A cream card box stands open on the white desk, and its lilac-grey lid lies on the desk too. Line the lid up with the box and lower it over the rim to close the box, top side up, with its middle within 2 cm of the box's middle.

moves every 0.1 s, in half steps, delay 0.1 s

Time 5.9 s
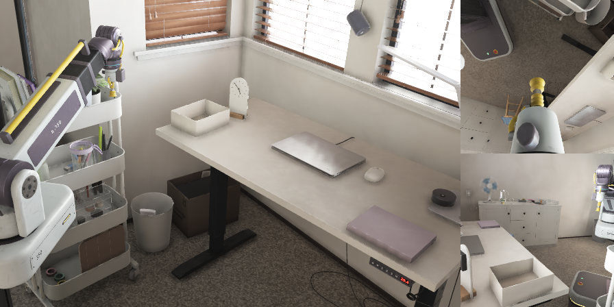C527 R408647631500600500513500599040e401608608

hold
R509500497
R526500489500498500500
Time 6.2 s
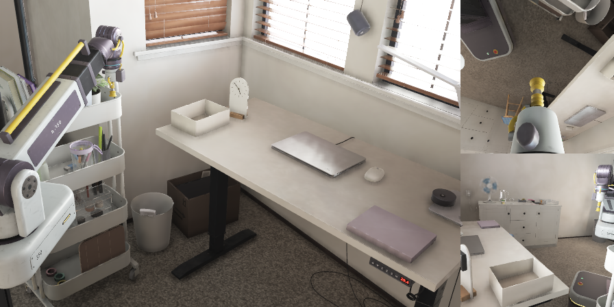C527 R408647631500600500513500599040e401608608

R548500481500496500500
R569500473500494500500
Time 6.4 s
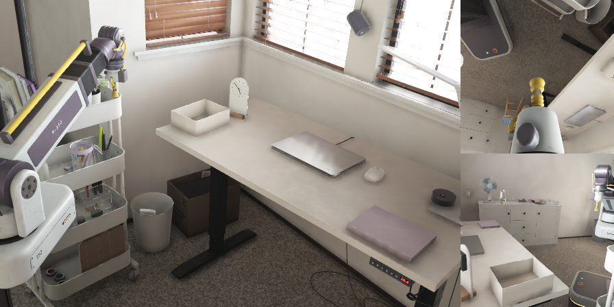C527 R411647629500600500513500599040e403608608

R592502465500492500500
R612504458500490500500
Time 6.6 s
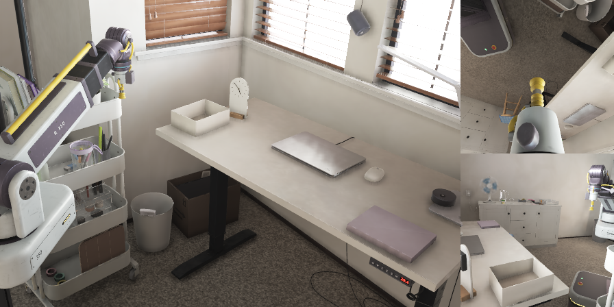C527 R418647627500600500510500599040e408608605

R624506454500488500500
R627506452499486498500
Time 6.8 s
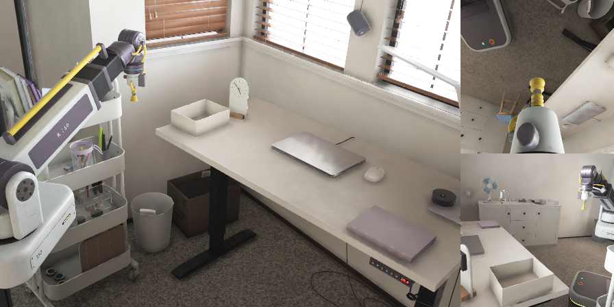C527 R430648622499600500507500600040e417608602

R627508452499486498500
R627510452499486498500
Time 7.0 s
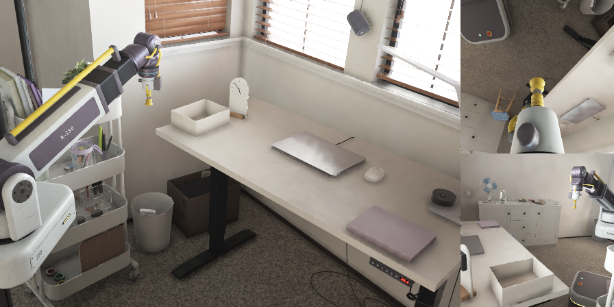C527 R442648618500600500502500600040e427608599

R629512452500486500500
R627512452500484500500
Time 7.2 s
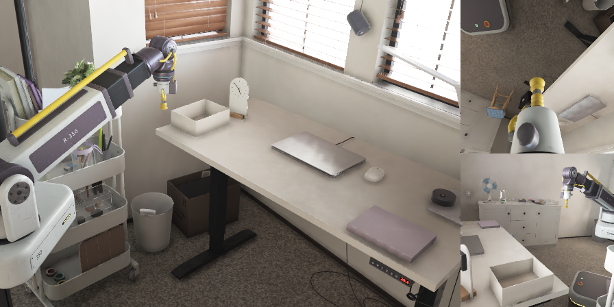C527 R455649613500600500497500600040e438609595

R627512450499484498500
R627514452499482498500
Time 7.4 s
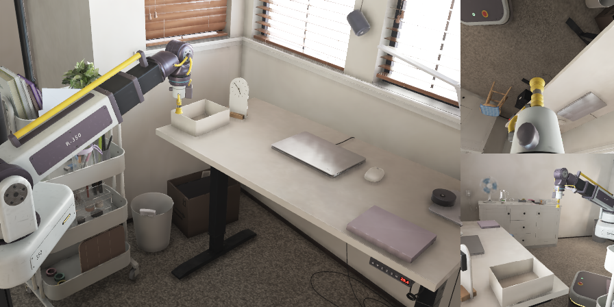C527 R467651608499600500492500600040e449610591

R627516452499482498500
R627516452500482500500
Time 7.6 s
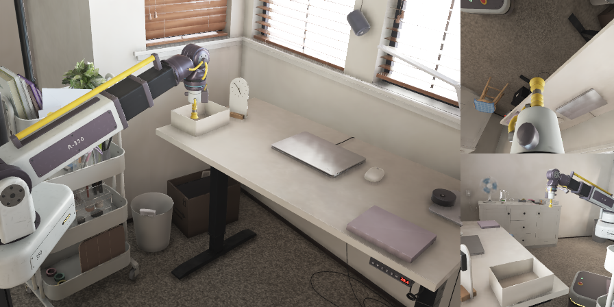C527 R480652604500600500486500599040e460611588

R627516450499482498500
R626518453499482498500
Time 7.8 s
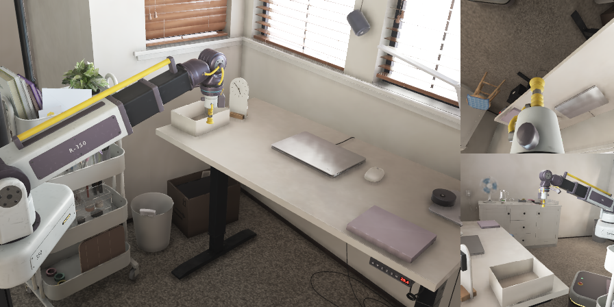C527 R492654599499600500480500598040e471612584

R626520453499482498500
R627520452500482500500
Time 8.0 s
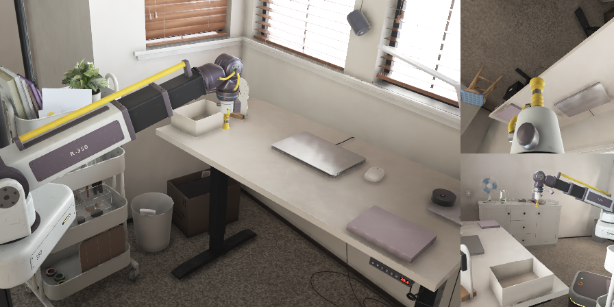C527 R505655594500600500474500596040e482613581

R627522452500482500500
R626524453500482500500
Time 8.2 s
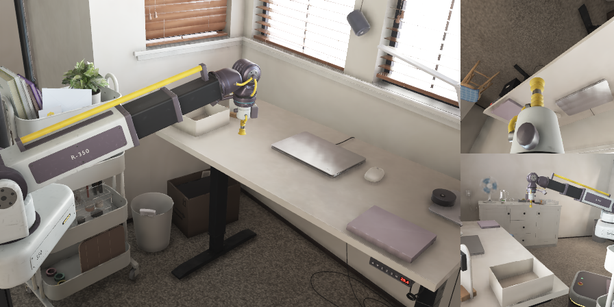C527 R517658590500600500468500595040e494615578

R627524452499482498500
R625526451499482498500
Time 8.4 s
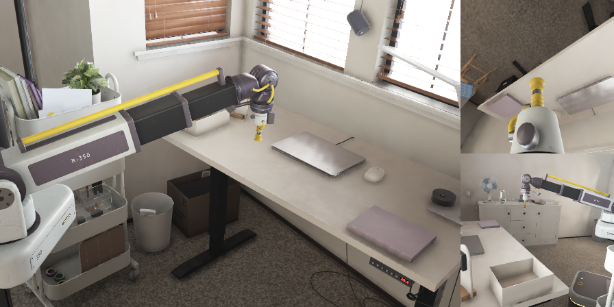C527 R530660585499600500462499592040e505616574

R623526452499482498500
R626528453500482500500
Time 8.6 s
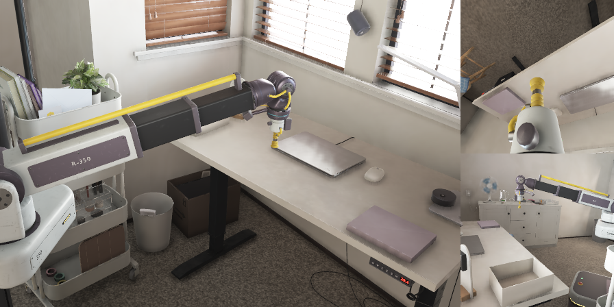C527 R542662580500600500456500590040e517618571

R626530453500482500500
R626532453500484500500
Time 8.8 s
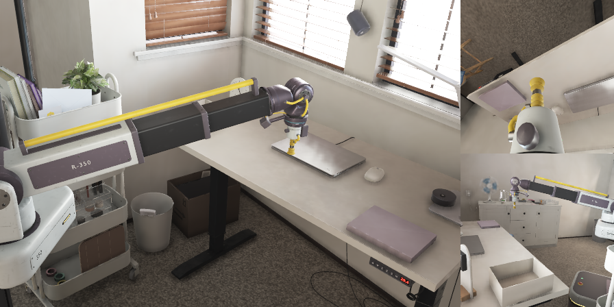C527 R554665576500600500451499587040e528621567

R624534454499484498500
R622536454499484498500
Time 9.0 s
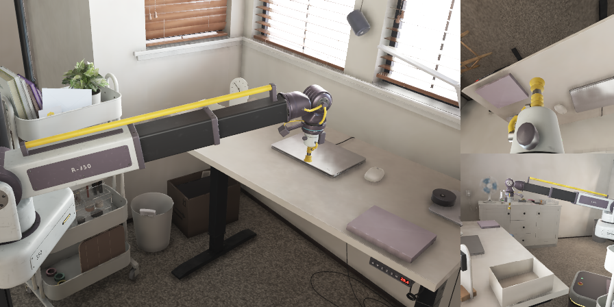C527 R566669571499600500446499584040e541623563

R624536454499484498500
R622540454500484500500
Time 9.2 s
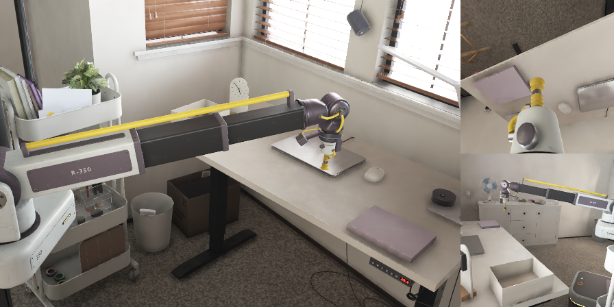C527 R579672567500600500441500581040e552626560

R620544455500486500500
R617548454500486500500
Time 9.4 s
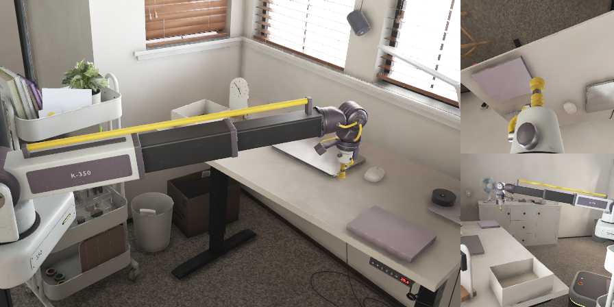C527 R591676562500600500437500578040e564629556

R616554456499488498500
R616560456499488498500
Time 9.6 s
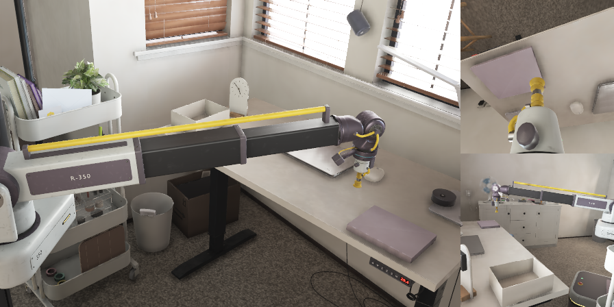C527 R602681558500600500434499575040e575633552

R605564460500490500500
R588566466500492500500
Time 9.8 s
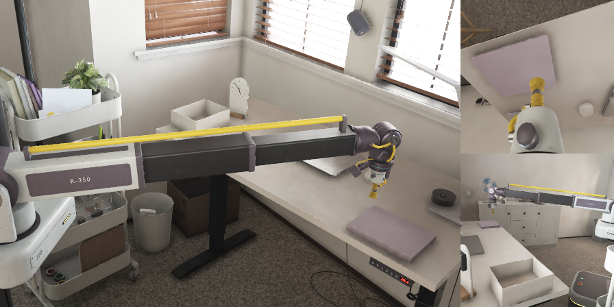C527 R613687554500600500431500572040e586639549

R565562475
R547560483
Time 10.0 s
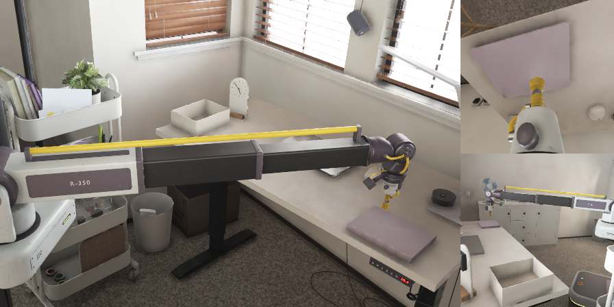C527 R622694551500600500429500571040e595644546

R529552487
R517542494
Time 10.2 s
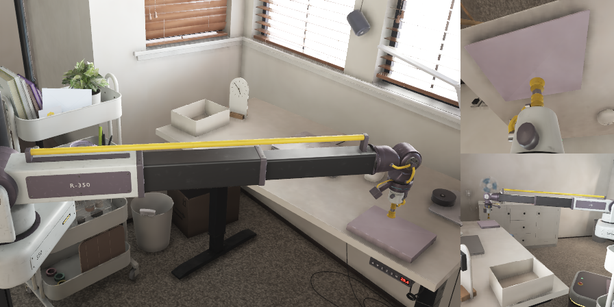C527 R626699549500600500429500570040e600650544

R506528498
hold
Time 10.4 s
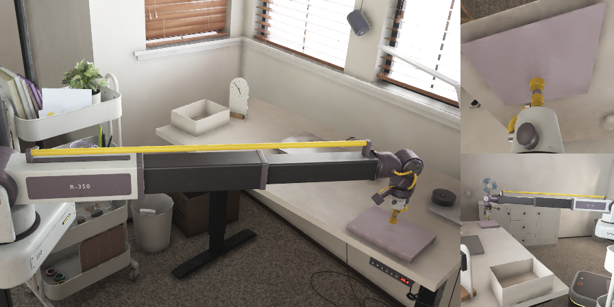C527 R627703549500600500429500570040e602654544

R500502500
hold
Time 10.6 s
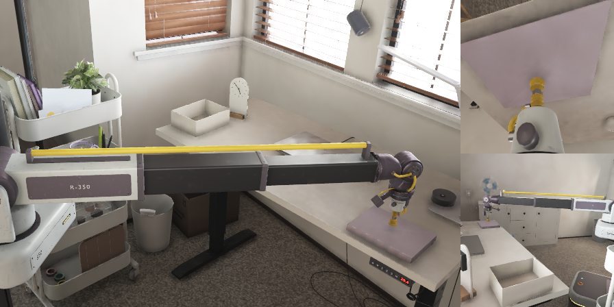C527 R627704549500600500429500570040e602655544

hold
R499500498
R499504498
R499508496500500500460
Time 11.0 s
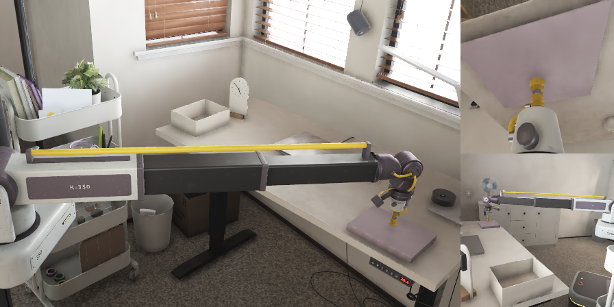C527 R627704548500600500429500570040e602656544

R499512496
R496512495
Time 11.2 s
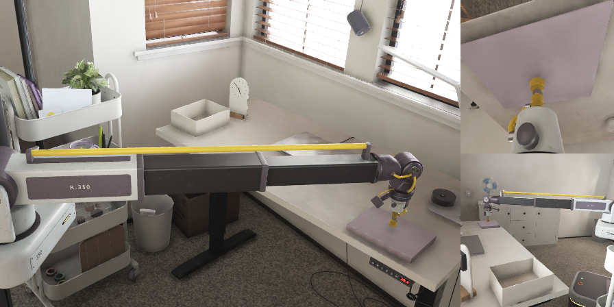C527 R627705548500600500429500570040e602656543

R497512497
R499512496
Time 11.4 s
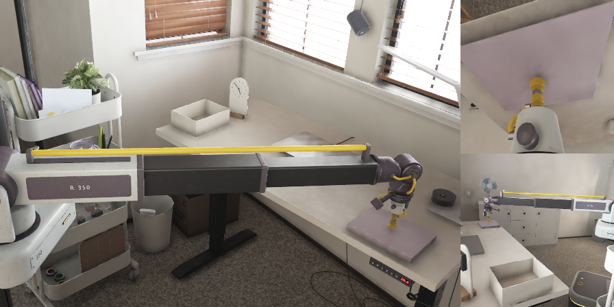C527 R627706548500600500429500570000e602657543

R499512498
R499512498
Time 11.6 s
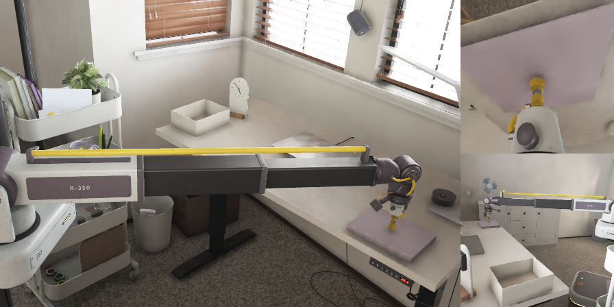C527 R627707547500600500429500570000e602658543

R500512500
R500514500
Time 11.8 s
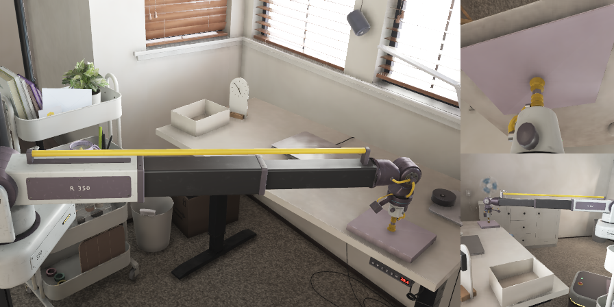C527 R627709547500600500429500570000e602659542

R500514500
R500500500
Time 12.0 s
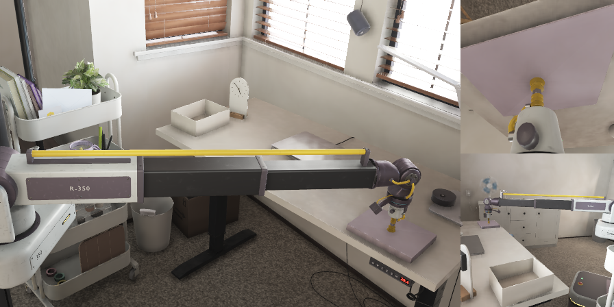C527 R627709547500600500429500570000e602660542

hold
hold
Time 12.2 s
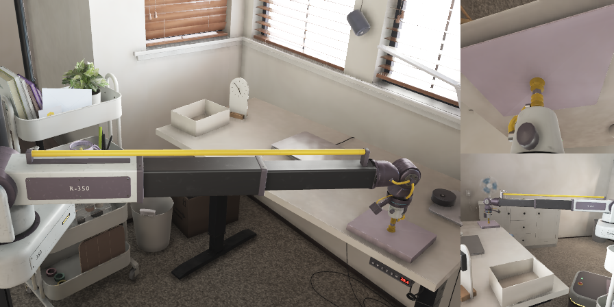C527 R627709547500600500429500570000e602660543

hold
hold
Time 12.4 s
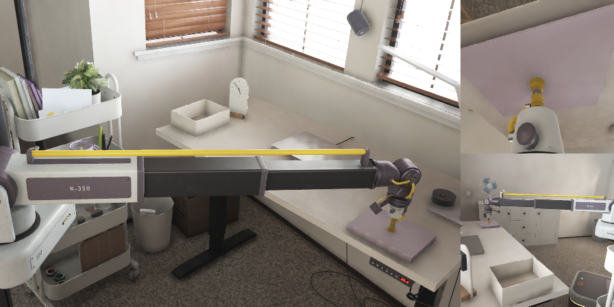C527 R627709547500600500429500570000e602660542

hold
R499486503
R498472505
R491452512
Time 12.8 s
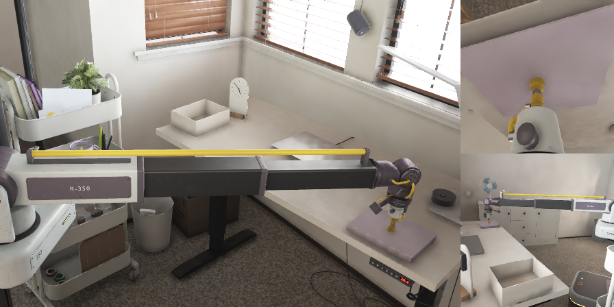C527 R627709547500600500429500570000e602660543

R483442519
R472432534500502500500
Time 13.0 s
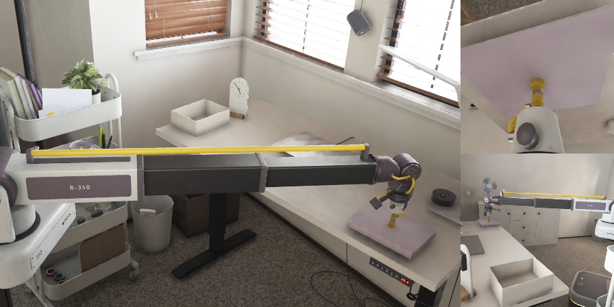C527 R626705548500600500429500570000e601656543

R459426551498506501500
R443428571498512501500
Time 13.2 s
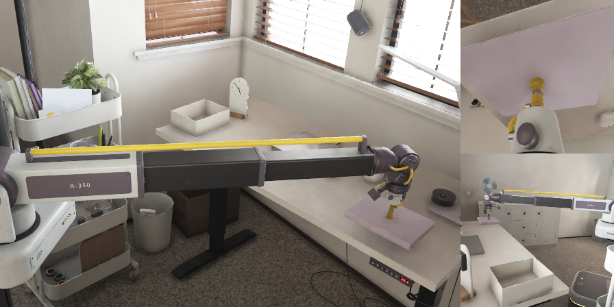C527 R623698551500600500429500571000e599650546

R428430589498518501500
R421438599498522501500
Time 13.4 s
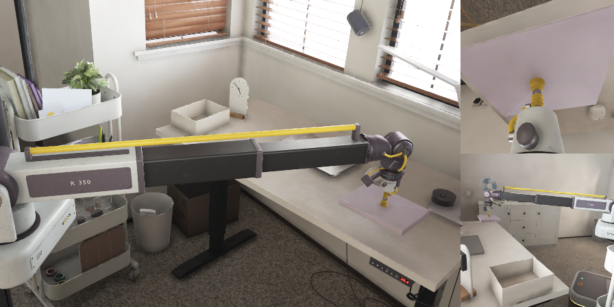C527 R618691558500600499432500573000e594643552

R418446604498524501500
R416456604498524501500
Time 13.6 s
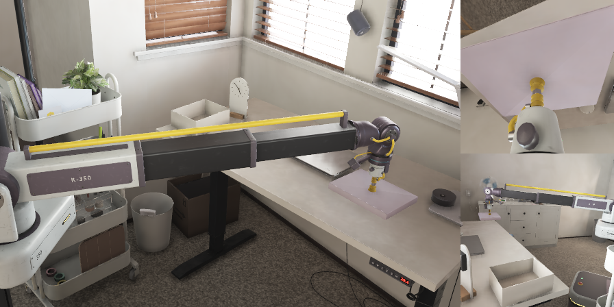C527 R611685567500600499437501578000e587638561

R414462605498526501500
R413466608498528501500
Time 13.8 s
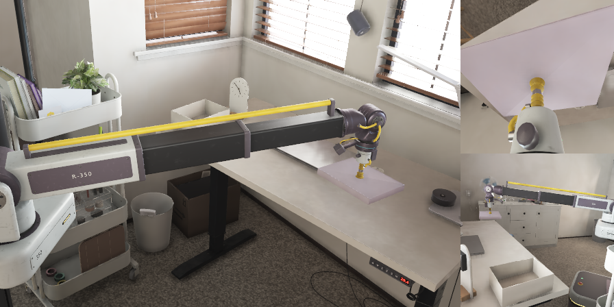C527 R602680577500600498444502583000e579634570

R413470608500528500500
R413474608501530502500
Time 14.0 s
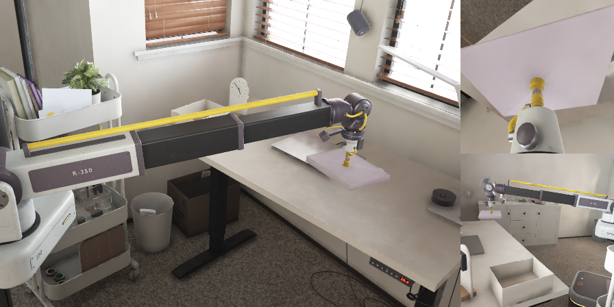C527 R594677588499600497452502588000e571631580

R412476610499530503500
R412480610499532503500
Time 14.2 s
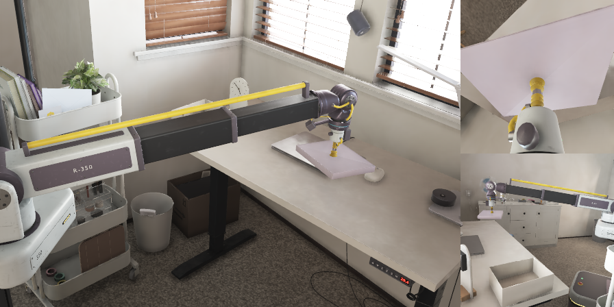C527 R585674598499600497461502592000e563628589

R412482610499532503500
R411484608499532503500
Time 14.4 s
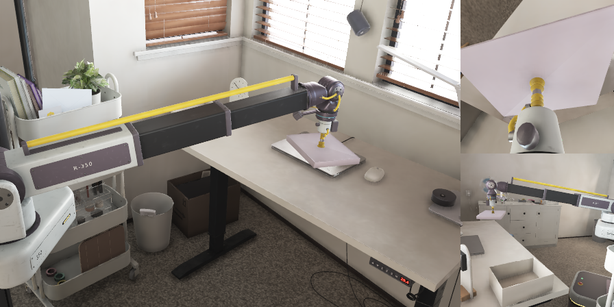C527 R577672609498600497471503596000e556627599

R412486610499532503500
R411490613498532501500
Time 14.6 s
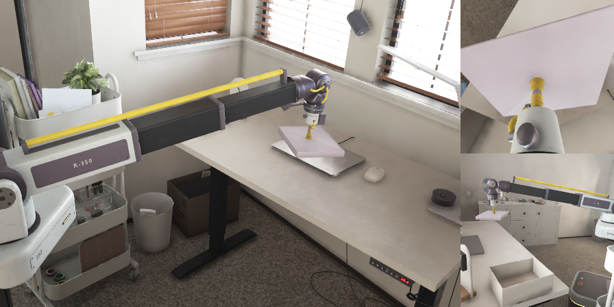C527 R568670620497600496482503598000e548625608

R412492610499534503500
R411494608499534503500
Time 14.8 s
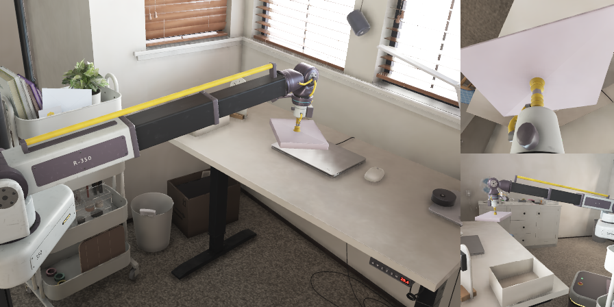C527 R559669631496600496493504600000e541624618

R412494610499534503500
R411496613499532503500
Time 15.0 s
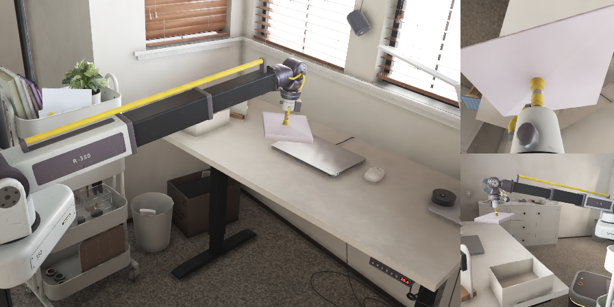C527 R551669641495600496504504600000e534624628

R411498613499532503500
R410500611499532503500
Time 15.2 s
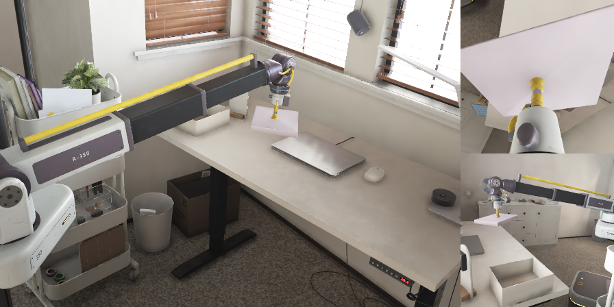C527 R542668652494600496515505599000e526623638

R410502611501530502500
R410504611501530502500
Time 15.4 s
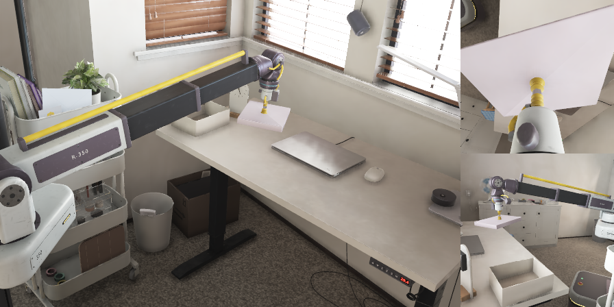C527 R533668663493600496526506596000e519623647

R411506608501530502500
R411508608501528504500
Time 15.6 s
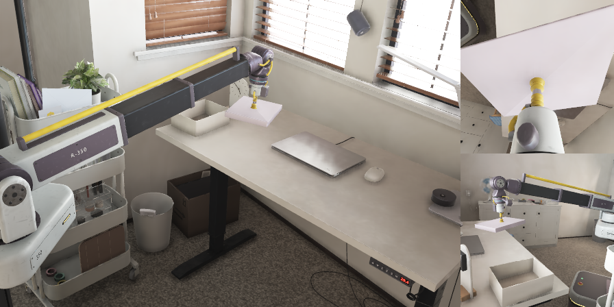C527 R524669674492600497535506593000e512624657

R412512610501528504500
R412514610501526502500
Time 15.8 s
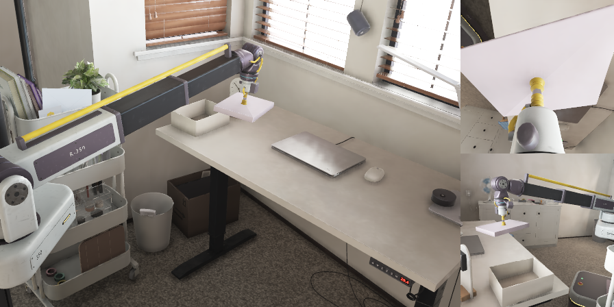C527 R516669685491600498544506589000e504624666

R414518609499524503500
R413522608501522502500
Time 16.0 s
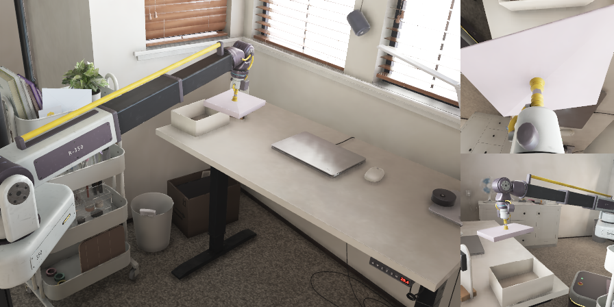C527 R507671696490599499552506585000e497626676

R414526605501520502500
R420530597501518502500
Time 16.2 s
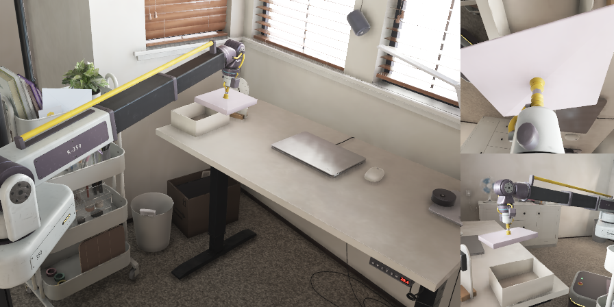C527 R498673706489599499559507581000e490628686

R434534583501514502500
R449538565
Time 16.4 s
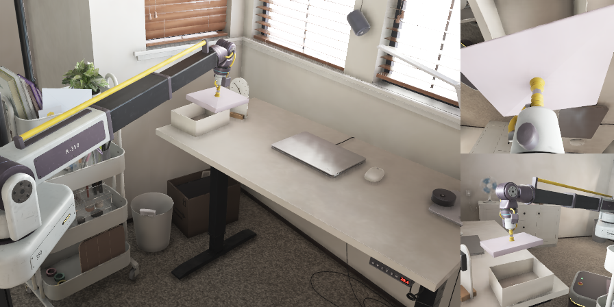C527 R490676716489599500564507577000e483630694

R461538550
R474536533
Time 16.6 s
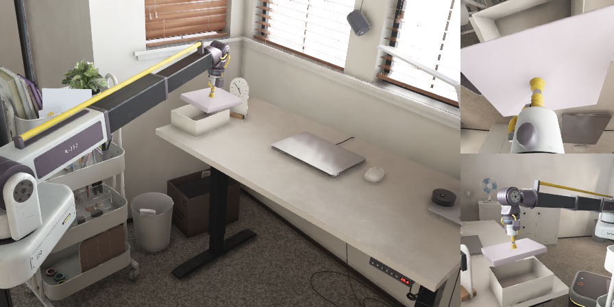C527 R485680723488599501566508575000e479634701

R485532518
R494520506
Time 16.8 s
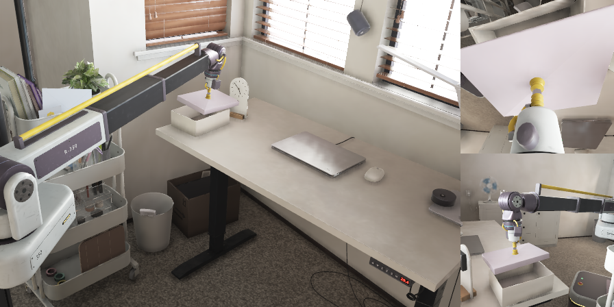C527 R482683727488599501566507575000e476637704

hold
R500500500
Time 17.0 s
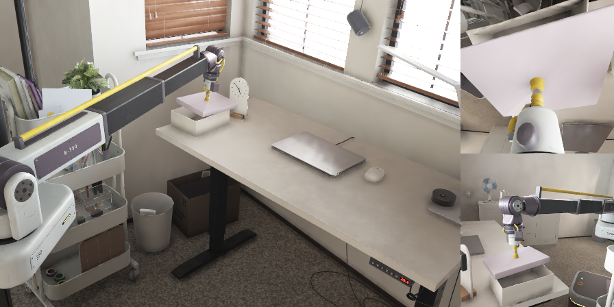C527 R481686728488599501566507575000e475639705

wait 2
R498500501
R496504501
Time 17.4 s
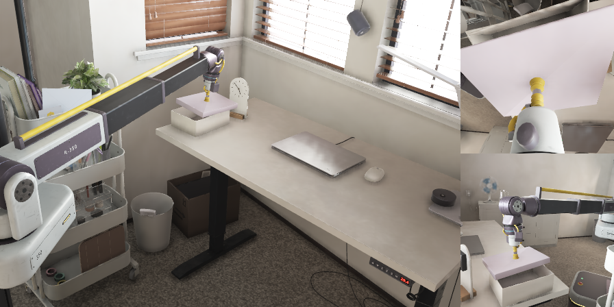C527 R481686728488599501566507575000e475639705

R492506503
R491508503499502498500
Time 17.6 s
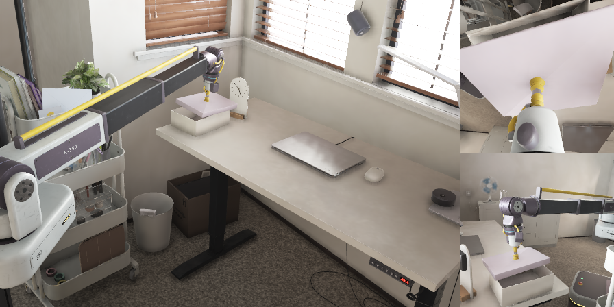C527 R480687728488599501566507575000e475639705

R491506503
R491508503
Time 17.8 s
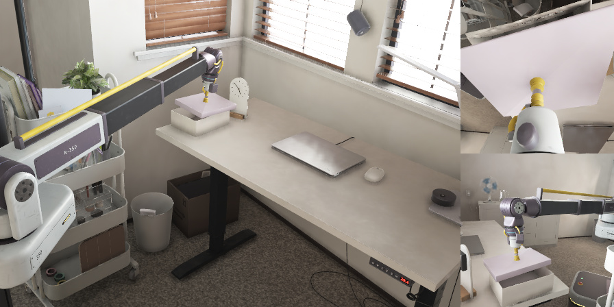C527 R479687728489599501567507574000e474640705

R492508503
R491508503
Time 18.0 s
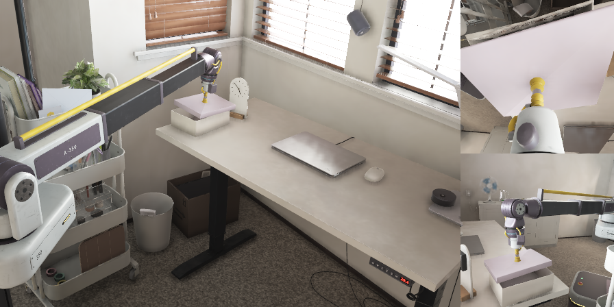C527 R479688729489599501567507574000e473641706

R491506503
R491506503
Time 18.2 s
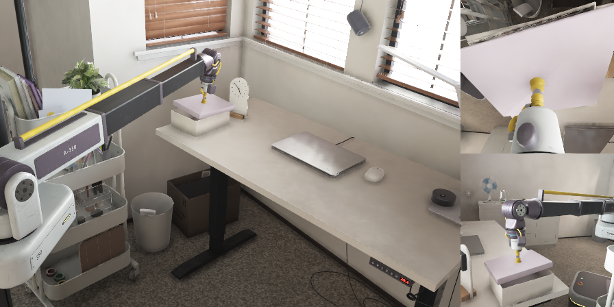C527 R478689729489599501567507574000e472642706

R490506501
R488506502
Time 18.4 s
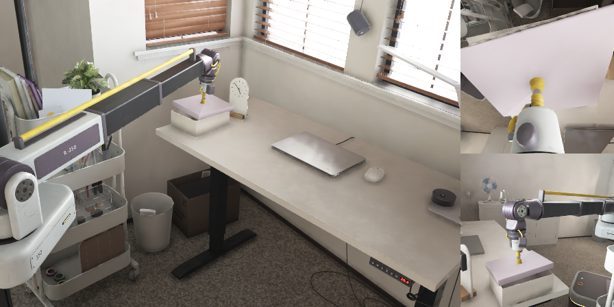C527 R477689729489599501567507574000e471642706

R487504500
R487504500
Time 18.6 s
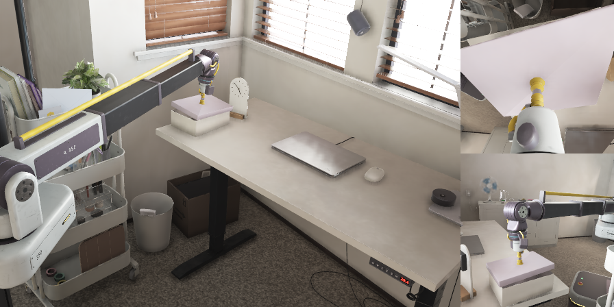C527 R476690729489599501567507574000e470643707

R487502500501500497500
R490504501501500496500
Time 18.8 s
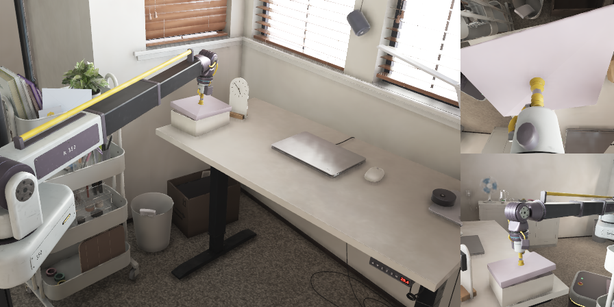C527 R474690729489599501567507574000e469643706

R492508501499500492500
R496510499499500490500
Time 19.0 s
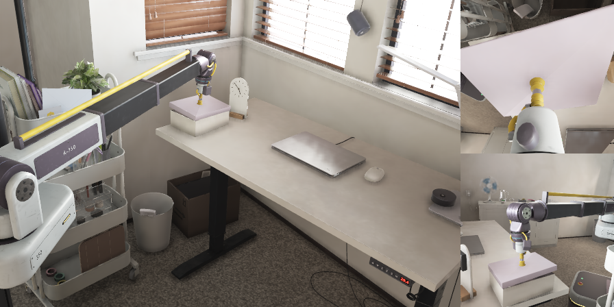C527 R474691730491600501567506574000e468643706

R497512499500500489500
R499512498499500490500
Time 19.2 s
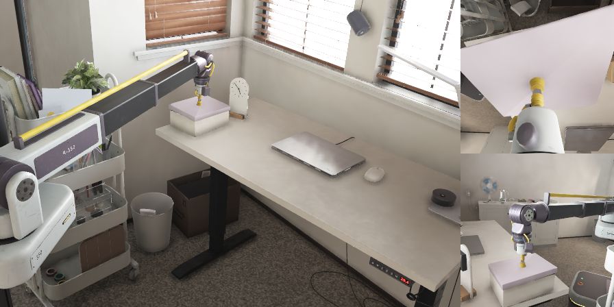C527 R473692730495600500567503574000e466644707

R500514500499500492500
R498512501500500494500
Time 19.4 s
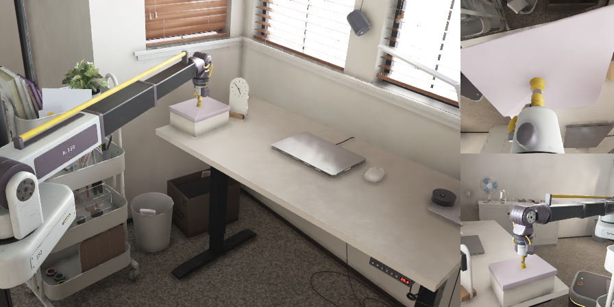C527 R473693729498600500567501574000e464645706

R500512500501500496500
R500510500
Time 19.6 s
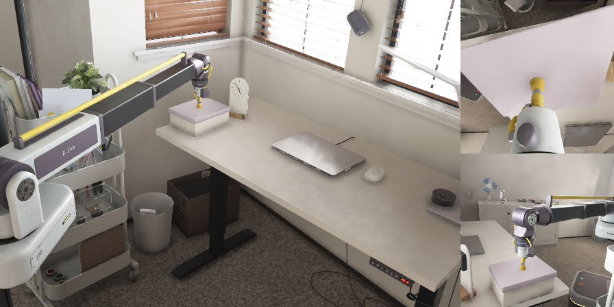C527 R473695730500600500567500574000e463647707

R501512502
R500512500
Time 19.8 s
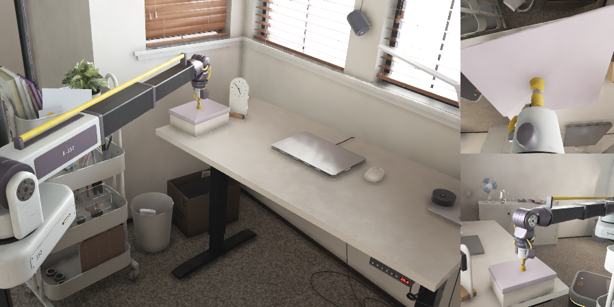C527 R473696730500600500567500574000e463648707

R500514500
R500500500
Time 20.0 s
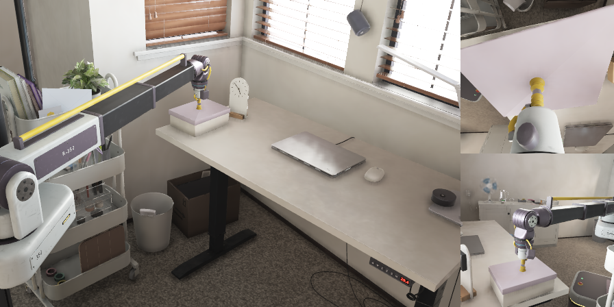C527 R473696730500600500567499574000e463648707

hold
hold
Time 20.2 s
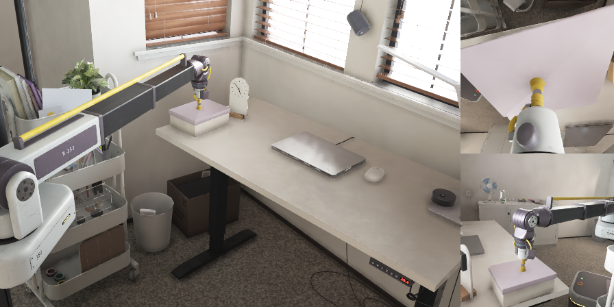C527 R473696730500600500567500574000e463648707

hold
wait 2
R500502500500500500530
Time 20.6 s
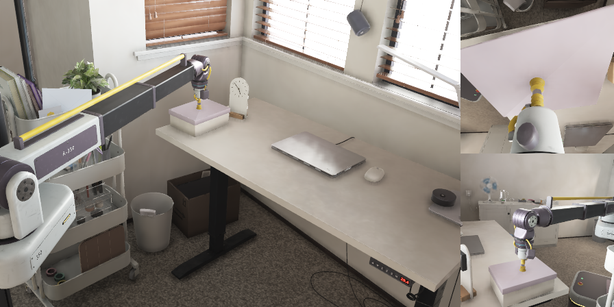C527 R473696730500600500567500574000e463648707

hold
hold
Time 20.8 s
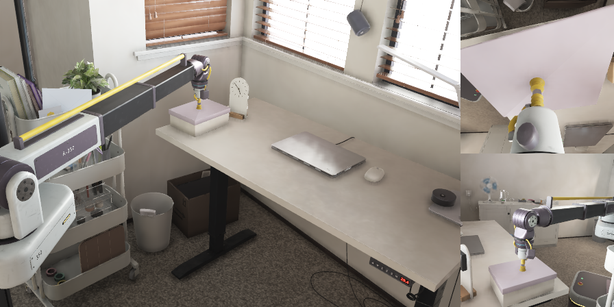C527 R473696730500600500567500574000e463648707

hold
hold
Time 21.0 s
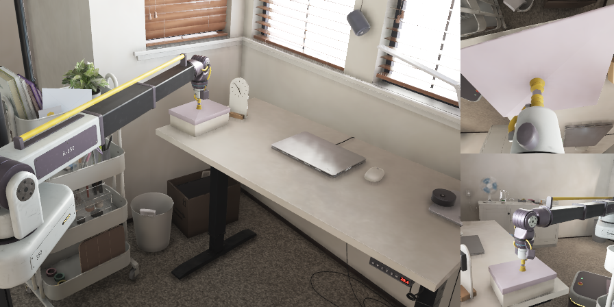C527 R473696730500600500567500574040e463648707

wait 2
R500498500
R500494500
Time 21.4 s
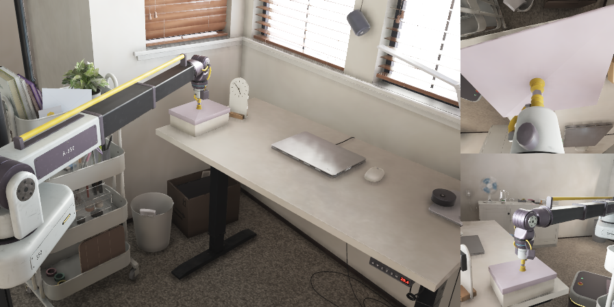C527 R473696730500600500567500574040e463648707

R500482500
R500468500
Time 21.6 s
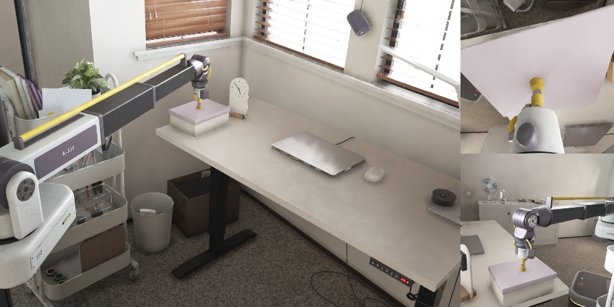C527 R473695730500600500567500574040e463648707

R500448500
R500432500
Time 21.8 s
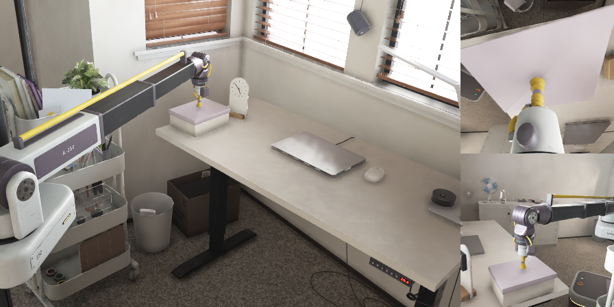C527 R473692730500600500567500574040e463645707

R500412500
R500400500
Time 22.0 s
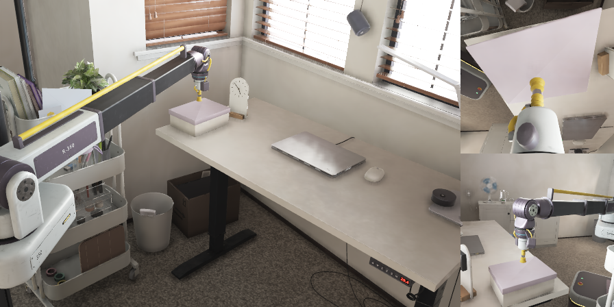C527 R473685730500600500567500574040e463640707

R499412498
R500436500
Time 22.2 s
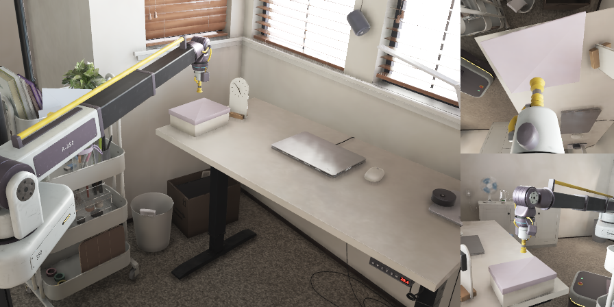C527 R473675730500600500567499574040e463631707

R500466500
hold
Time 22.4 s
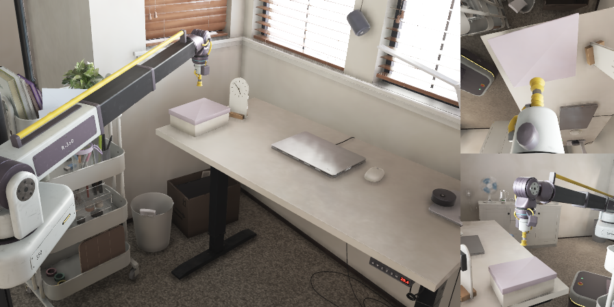C527 R473669730500600500567500574040e463625707

hold
hold
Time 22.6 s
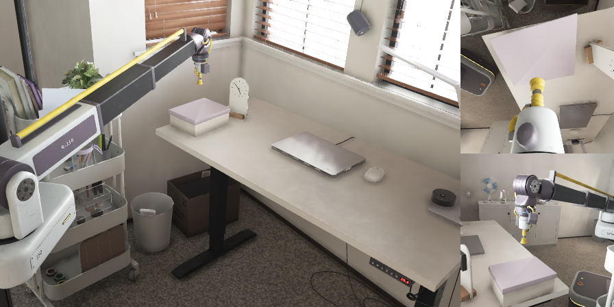C527 R473669730500600500567500574040e463623707

hold
hold
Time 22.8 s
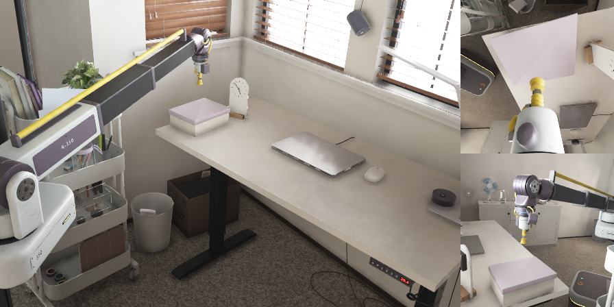C527 R473669730500600500567500574040e463623707

hold
hold
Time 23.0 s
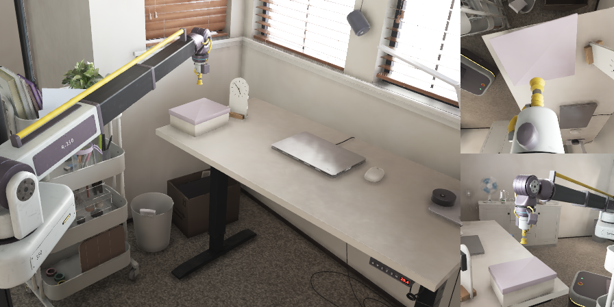C527 R473669730500600500567500574040e463623707

hold
hold
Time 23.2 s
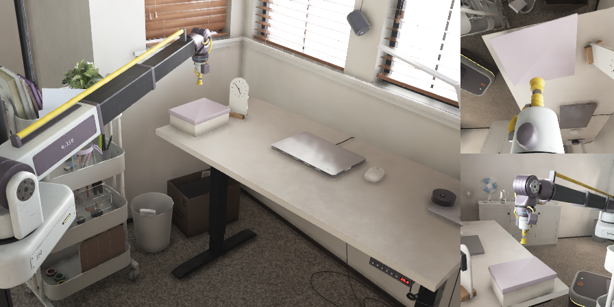C527 R473669730500600500567500574040e463623707

done
